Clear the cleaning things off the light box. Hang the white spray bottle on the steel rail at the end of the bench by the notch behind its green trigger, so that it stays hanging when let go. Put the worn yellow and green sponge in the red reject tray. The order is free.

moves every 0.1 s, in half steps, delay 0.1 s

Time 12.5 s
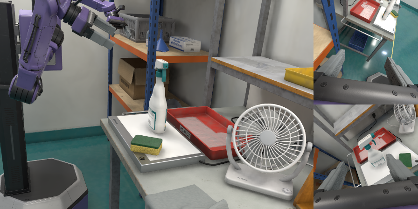C519 R472537502584549525510531405094e394586504 L460556674543559431420488441094e359503735

hold
R515500505501504502500
R538502512502512504500
R570504522505522507500
R596508531506532508500
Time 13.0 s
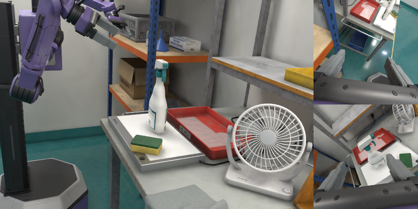C519 R476537503584550522506532405094e396586504 L460556674543559431420488441094e359503735

R609508536507538512500
R609510536505542513500
R599510534504544514500
R588512532502546514500
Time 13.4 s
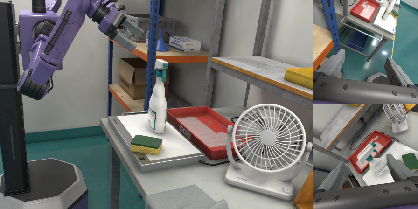C519 R494538509583555505482535408094e404580501 L460556674543559431420488441094e359503735

R573512530501546517500
R561512526499544518500
R547512524499544518500
R535514520497544519500
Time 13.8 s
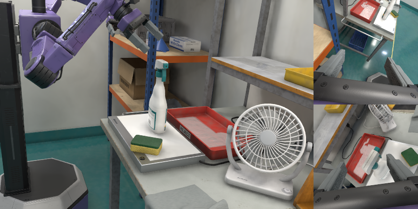C519 R507541514575564483454532417094e413568498 L460556674543559431420488441094e359503735

R522514517495544519500
R512514517495542519500
R504514516495542519500
R500514515496542521500
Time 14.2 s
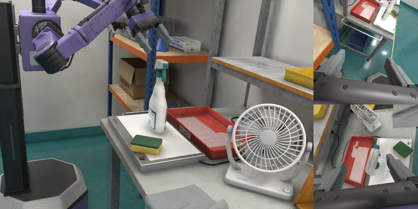C519 R511543517560572463430524432094e421555498 L460556674543559431420488441094e359503735

R499512513494542522500
R497512514494542522500
R502512519495536519500
R501510517495528515500e532456525
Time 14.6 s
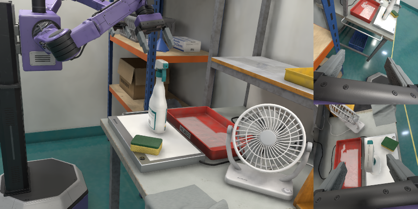C519 R511546519538577448413511452094e431545502 L460556674543559431420488441094e359503735

R498508512497522512500e516450517
R495504504498520510500e505448513
R494502502499518509500
R497504503499516509500
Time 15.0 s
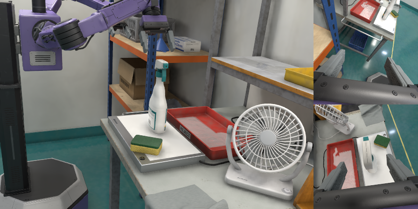C519 R511547521524578442406504465094e435536506 L460556674542559431420488441094e359503735

R500504504499510507500
hold
hold
hold
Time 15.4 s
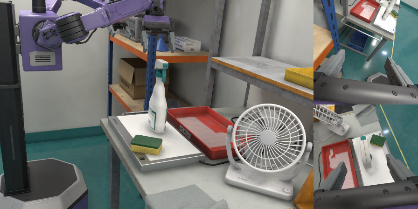C519 R511548522518578440404500471094e436531508 L460556674542559431420488441094e359503735

R502512490500500500491
R505526481500500500481
R507538471
R508542468499500498489
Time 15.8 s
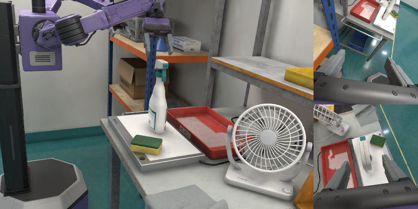C519 R511550520518578440404500471075e436533507 L460556674542559431420488441094e359503735

R510542467
R508542468500500500494
R508536473
R506530478
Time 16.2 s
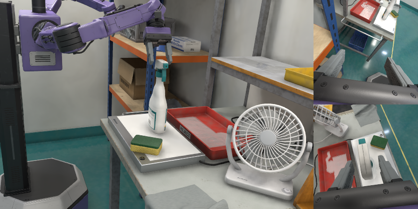C519 R513558514518578440404500471058e435539505 L460556674542559431420488441094e359503735

R505516487
R502508495
hold
R498500501499500498460
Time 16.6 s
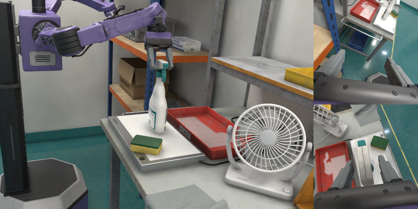C519 R514561512518578440404500471058e434541504 L460556674542559431420488441094e359503735

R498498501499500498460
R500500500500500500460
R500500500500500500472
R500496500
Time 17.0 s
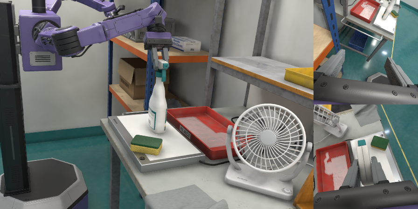C519 R514561512518578440404500471028e434542504 L460556674542559431420488441094e359503735

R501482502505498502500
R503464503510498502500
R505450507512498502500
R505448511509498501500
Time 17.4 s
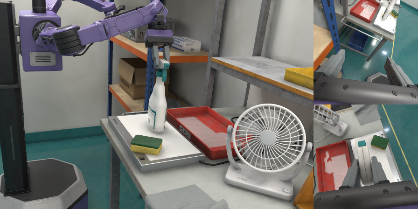C519 R515558512518580443404500470029e434540505 L461556673542559431420488441094e359503735

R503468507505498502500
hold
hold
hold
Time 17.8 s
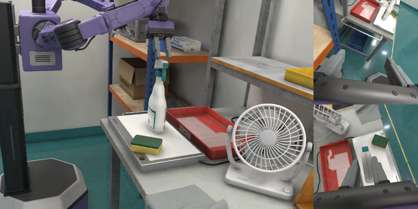C519 R515552513517582446405500469030e436536506 L460556674542559431420488441094e359503735

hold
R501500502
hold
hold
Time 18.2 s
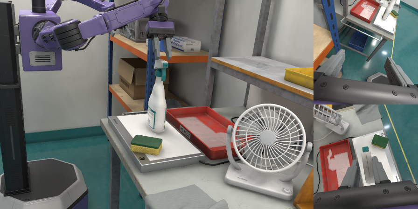C519 R515552513518582446405500469023e436536506 L460556674543559431420488441094e359503735

hold
R500500500500500500535
hold
hold
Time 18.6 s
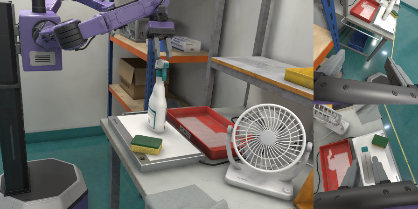C519 R515552513517582446405500469047e436536506 L460556674542559431420488441094e359503735

hold
R498494501499500498521
R494484507495500498500
R491474510490500498514
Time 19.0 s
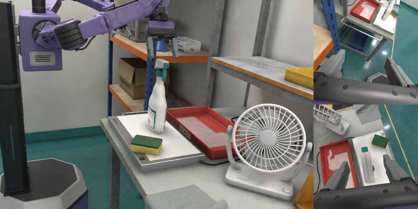C519 R515552513518582446405500469079e436536506 L460556674542559431420488441094e359503735

R491470515490502498500
R492476512492502497500
R494486507
R498494501497500499500
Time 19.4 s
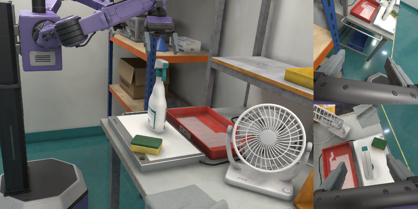C519 R513547515519579441405500470093e436534507 L460556674542559431420488441094e359503735

hold
hold
hold
hold
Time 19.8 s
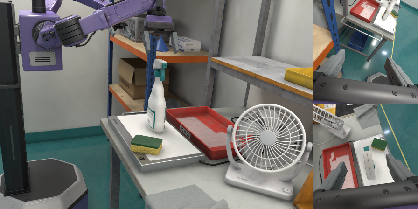C519 R513547515519578441405500470093e436533507 L460556674542559431420488441094e359503735

hold
hold
hold
hold
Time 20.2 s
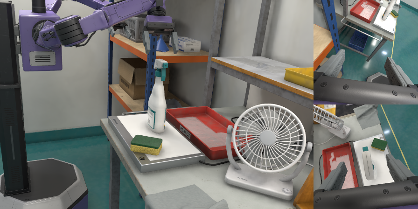C519 R513547515519578441405500470093e436533507 L460556674542559431420488441094e359503735

hold
hold
hold
hold
R499520498500500500488
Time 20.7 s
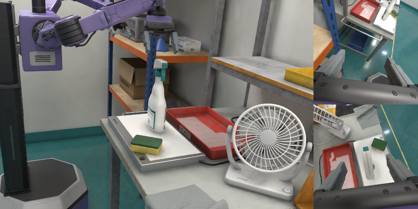C519 R513547515519578441405500470093e436533507 L460556674542559431420488441094e359503735

R500538496500500500474
R499556494
R501560493500498500491
R501554493
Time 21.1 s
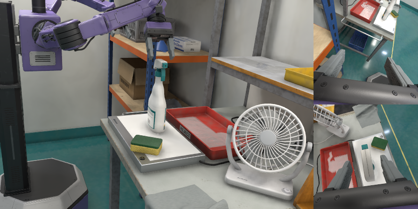C519 R513554514519578441405500470058e435537506 L460556674542559431420488441094e359503735

R499544494
R498526496
R499512498
hold
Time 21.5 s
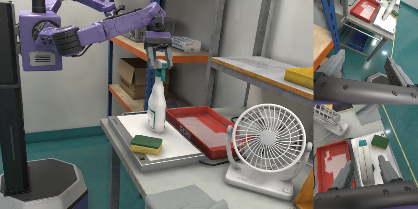C519 R514561513519578441405500469058e434541504 L460556674542559431420488441094e359503735

R500500500501500502460
R500500500501500502460
R500500500500500500460
R500500500500500500490
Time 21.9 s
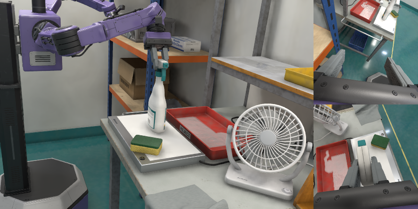C519 R514561513519578441405500469028e434541504 L460556674542559431420488441094e359503735

R500496500500500500490
R502480504503500503490
R502462506508498503500
R504446509510498502500
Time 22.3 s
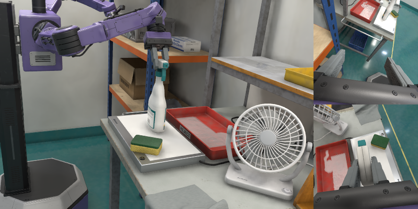C519 R514560513518579442405499469028e434541504 L460556674542559431420488441094e359503735

R505444513509496501500
R503456512
hold
hold
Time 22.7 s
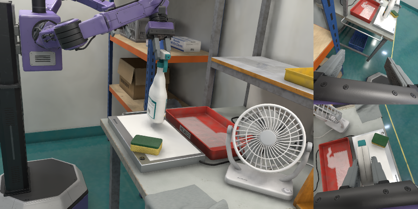C519 R515552515518583446405499468028e436536506 L460556674542559431420488441094e359503735

hold
hold
hold
hold
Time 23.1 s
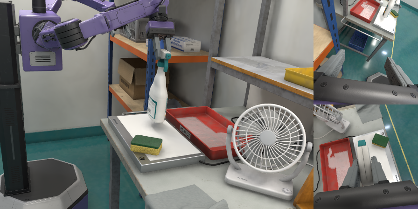C519 R515552515518582446405499468028e436536506 L460556674542559431420488441094e359503735

R497492503
R495492504
hold
hold
hold
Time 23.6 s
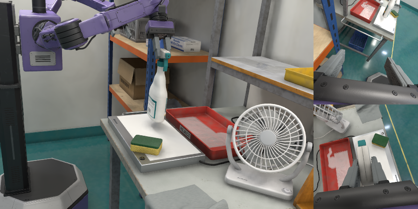C519 R515552515518582446405499468028e436536506 L460556674542559431420488441094e359503735

hold
R495494530
R492496562500498500500
R487496601500496500500
R484498620500496500500
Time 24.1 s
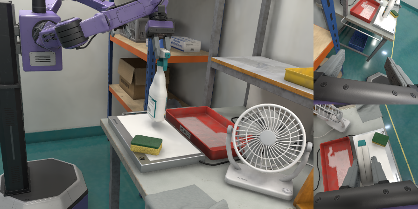C519 R514552519518582446405500467028e437534507 L460556673542559431420488441094e359503735

R482498632500494500500e530450539
R483500633e531442548
R483500633501494502500e533438558
R483500633e534440566
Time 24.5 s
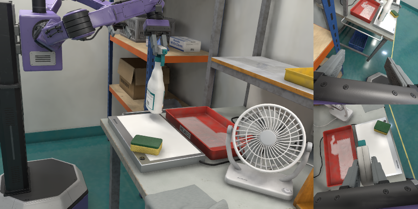C519 R512553541520582447406500465028e442527513 L460556674542559431420488441094e359503735

R481498634501496502500e537448571
R481498634500496500500e537452578
R483498633500494500500e535458583
R483500633e536466589
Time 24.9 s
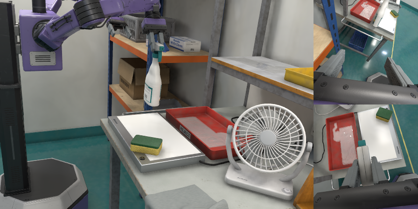C519 R509554564521582448407500462028e448517525 L460556674542559431420488441094e359503735

R483500633502494499500e535476594
R483500633e534484596
R485506633500494500500e533492599
R485518628500494500500e531502600
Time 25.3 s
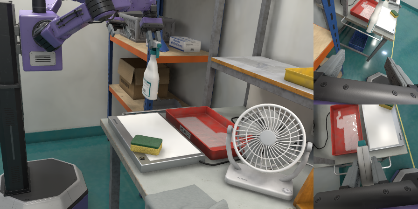C519 R507555587523583449409500459028e455513541 L460556674542559431420488441094e359503735

R491548606500492500500e533524582
R498580581500492500500e533546558
R504608546501490502500e534564529
R509622520501490502500e532572508
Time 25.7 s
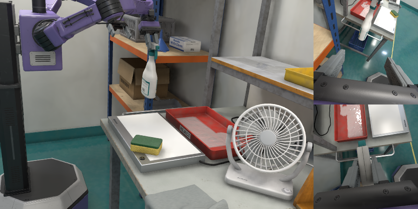C519 R505562607526582449410501456028e461516556 L460556674542559431420488441094e359503735

R510626504501490502500
R511626500501492502500
R511626495
R513626490500502500500
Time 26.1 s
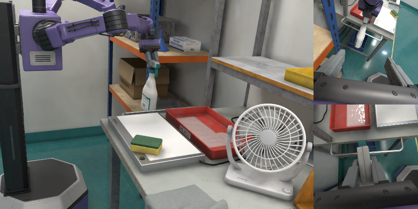C519 R507585610528583451413501450028e466529557 L460556674542559431420488441094e359503735

R513618479500510500500
R512604473498518501500
R510580472499520503500
R508554477498516501500
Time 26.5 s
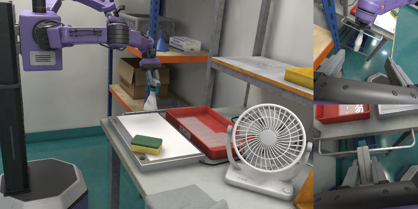C519 R510607607526583450411501454028e468542557 L460556674542559431420488441094e359503735

R503526486500510500500
R499508494
hold
hold
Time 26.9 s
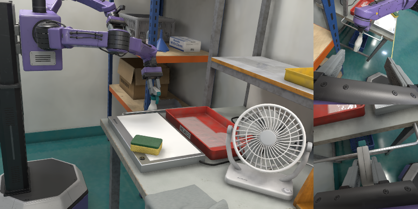C519 R511615604522582448408500461028e469547558 L460556674542559431420488441094e359503735

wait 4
R500494500
hold
hold
hold
R504500483
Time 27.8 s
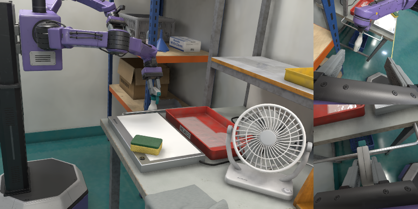C519 R511615604522582448408500461028e469547558 L460556674542559431420488441094e359503735

R512508467500498500500
R515520459
R512530467498498501500
R505534481
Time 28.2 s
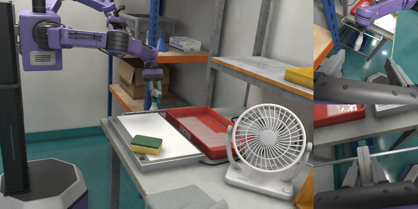C519 R513617600523582448408500460028e468548554 L460556674542559431420488441094e359503735

R499532494
R498530501
R497530503500500500500
R496530502
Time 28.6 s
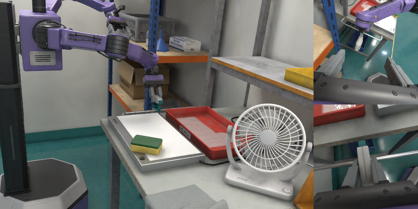C519 R514624597523582448408500460028e468551554 L460556674542559431420488441094e359503735

R496528502497500499500
R497522503492500497500
R497514503487500495500
R497508503482500493500
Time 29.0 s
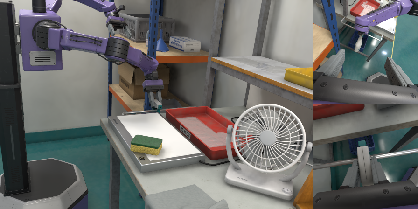C519 R514630597523581446408500460028e468555556 L460556674542559431420488441094e359503735

R498502505481500491500
R499500503483500490500
R497500503486500493500
R497498503492500497500
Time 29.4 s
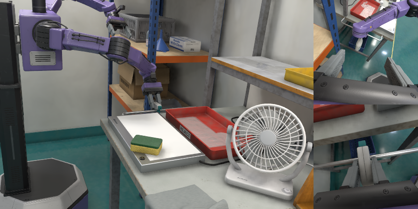C519 R514631598527572437408500461028e469555563 L460556674542559431420488441094e359503735

hold
hold
hold
R498496501500500500500
hold
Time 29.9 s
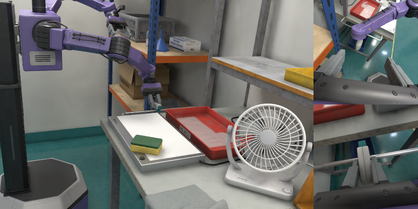C519 R514631598528570434408500461028e469555565 L460556674542559431420488441094e359503735

hold
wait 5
R498498501500500500524
hold
hold
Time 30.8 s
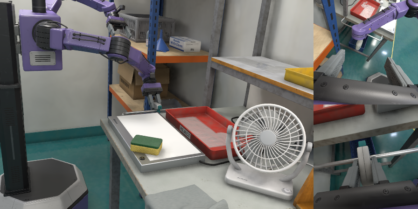C519 R514631598528570434408500461042e469555565 L460556674542559431420488441094e359503735

hold
R499498503 L500500500
R495482513
R488460523
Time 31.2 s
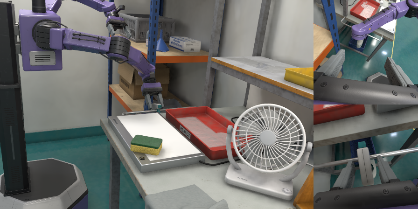C519 R514631598528570434408500461052e469555565 L460556674542559431420488441094e359503735

R483434522500498500500
R483418507503496501500
R490414467505494502500
R497418427509492505500
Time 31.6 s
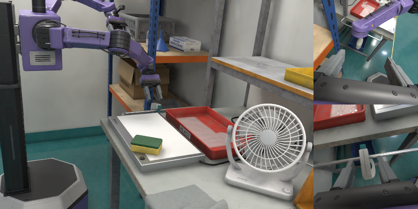C519 R511620601529570435409500459052e469549565 L460556674542559431420488441094e359503735

R501426395509488505500
R503434384509486505503
R500448376507482506500
R498460373506480504508
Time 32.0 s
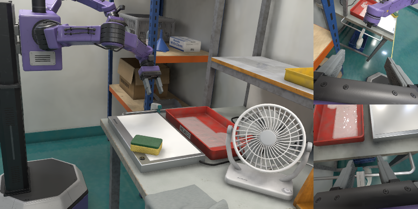C519 R511607583532575442412500452055e465539545 L460556674542559431420488441094e359503735

R494476368504476505500
R491488367503474503506
R487500367502470504500
R486504369501468502505
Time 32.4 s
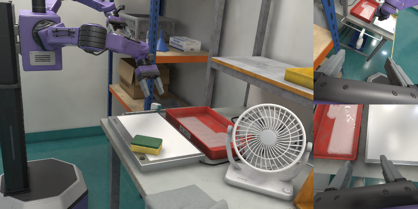C519 R510602560539577450421500439066e451539519 L460556674542559431420488441094e359503735

R486506369501468502500
R484506370500470500504
R483506368500470500500e346578439
R480504367500470500500
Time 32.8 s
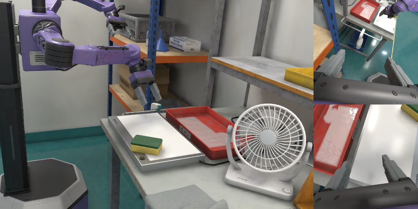C519 R507604537547578459434500425075e427552500 L460556674542559431420488441094e359503735

R480502365500472500500
R478502366500472500503
R477500369500472500500
R477500369498472501500
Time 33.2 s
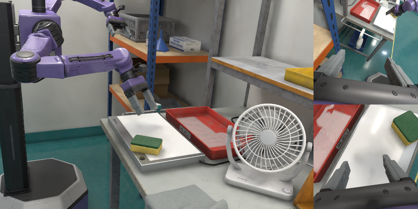C519 R504604514553579469449500414078e401564495 L460556674542559431420488441094e359503735

R475498369498472501500
R474500372500474500500
R474498378500474500500
R476498388499476498500
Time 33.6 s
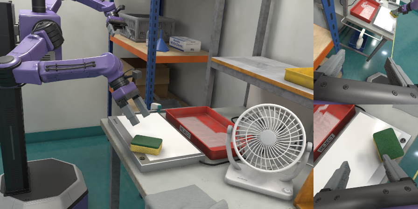C519 R499604491558579478464500407078e385569497 L460556674542559431420488441094e359503735

R482498412499482498500
R487498438500488500500
R493498468
hold
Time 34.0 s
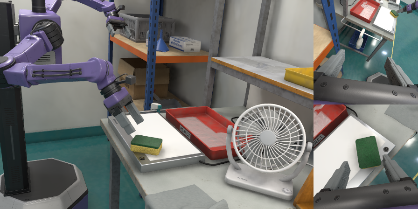C519 R496604476560579485475501403078e381570499 L460556674542559431420488441094e359503735

hold
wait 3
R501502502
hold
R501502502
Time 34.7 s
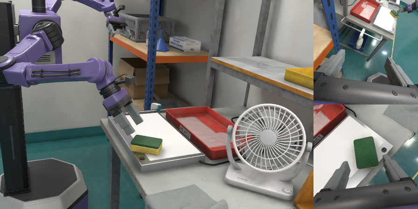C519 R496604475560579485475500403078e381570499 L460556674542559431420488441094e359503735

hold
hold
R502502499
R514516496499498498500
R525534494
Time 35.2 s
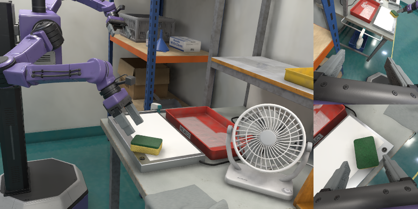C519 R496604475560579485475500403078e381570499 L460556674542559431420488441094e359503735

R535550491498500496500
R539556490498500496500
R535550491
R529540492498500496500
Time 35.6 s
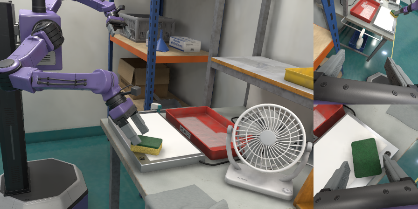C519 R502613474561577485476500403078e385572498 L460556674542559431420488441094e359503735

R517524495
hold
hold
R498500501500500500465
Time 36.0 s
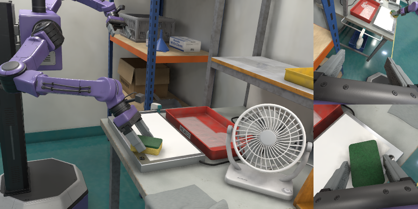C519 R505617473562577484475500403078e389574499 L460556674542559431420488441094e359503735

hold
R500500500
hold
R500500500
R500488500
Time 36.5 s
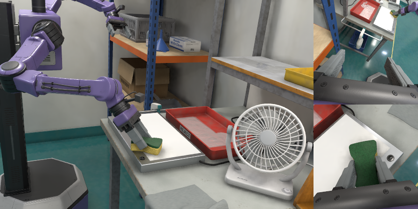C519 R505617473562576484476500403045e389574499 L460556674543559431420488441094e359503735

R500472500
R501454502
R501444502
R500446500
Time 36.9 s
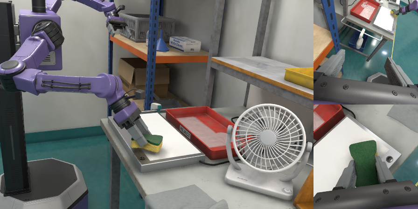C519 R505613473562577484476500403045e389573498 L460556674542559431420488441094e359503735

R500456500
R500474500
hold
hold
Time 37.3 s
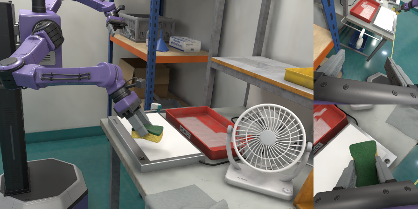C519 R505605473562577484476500403045e389570497 L460556674542559431420488441094e359503735

hold
R521498515
R546496532
R575494553500502500500
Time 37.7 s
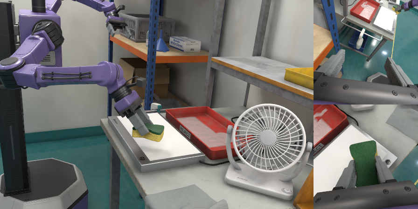C519 R507604474562577484476500403045e389570497 L460556674543559431420488441094e359503735

R589494566
R598492571
R601492574500502500500
R600492573
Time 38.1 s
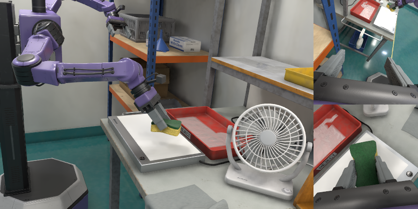C519 R523603485562577484475500403045e403566496 L460556674543559431420488441094e359503735

R601494574500502500500
R601496574500502500500
R601498574
R601500574
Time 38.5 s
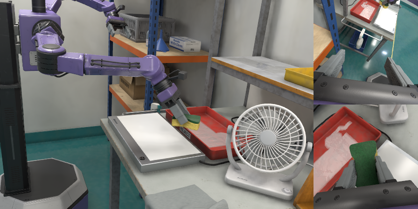C519 R541602498561577483473500404045e421557498 L460556674543559431420488441094e359503735

R600504573500502500500
R597510570
R593522565
R578542551
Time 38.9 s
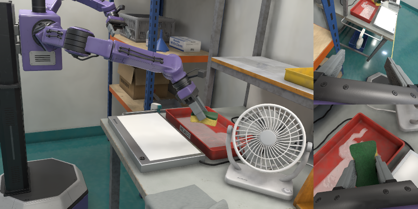C519 R559603510561577482472500404045e442542509 L460556674543559431420488441094e359503735

R561562537
R540574518501500497500
R527576506
R514566498
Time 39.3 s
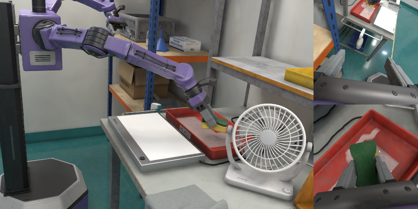C519 R569614517561577482472500404045e455543524 L460556674543559431420488441094e359503735

R509552496
R503532497
hold
hold
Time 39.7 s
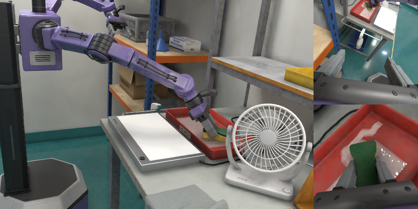C519 R571622516562577482472500404045e459549529 L460556674542559431420488441094e359503735

hold
R500502500
R500502500500500500540
R500500500500500500540
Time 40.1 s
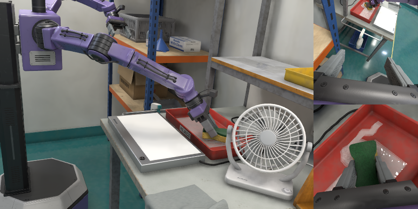C519 R571622516562577482472500404048e459550529 L460556674542559431420488441094e359503735

R500500500500500500529
hold
R498496501
R490478502
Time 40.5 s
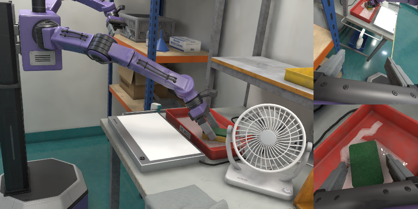C519 R571623516562577482472500404091e459550529 L460556674542559431420488441094e359503735

R479458507
R465434510
R452422514499502503500
R442414516e435466430
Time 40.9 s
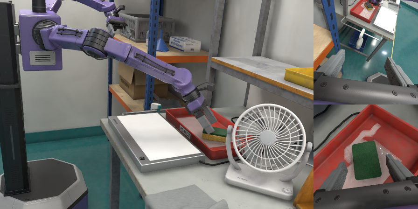C519 R567615517562577482472500404091e455545524 L460556674542559431420488441094e359503735

R437416520
R442428518500500500500
R456444514
R473466507
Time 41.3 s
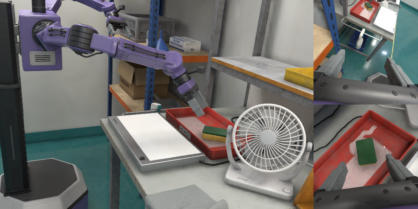C519 R556601521561577481471500404091e444540512 L460556674542559431420488441094e359503735

hold
hold
hold
hold
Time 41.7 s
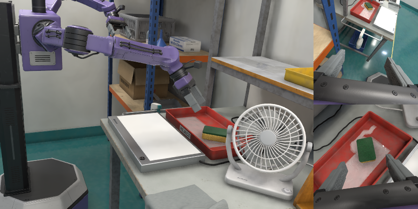C519 R554598521561577482472500404091e441541509 L460556674542559431420488441094e359503735

R500500500
hold
hold
hold
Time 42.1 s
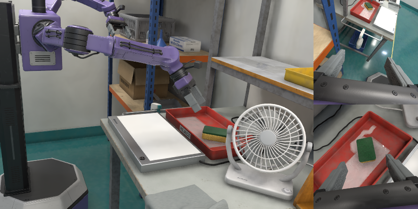C519 R554598521561577481471500404091e441541509 L460556674542559431420488441094e359503735

hold
hold
hold
hold
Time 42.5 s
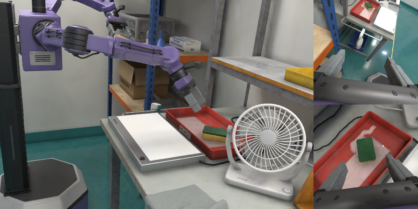C519 R554598521561577481471500404091e441541509 L460556674542559431420488441094e359503735

done
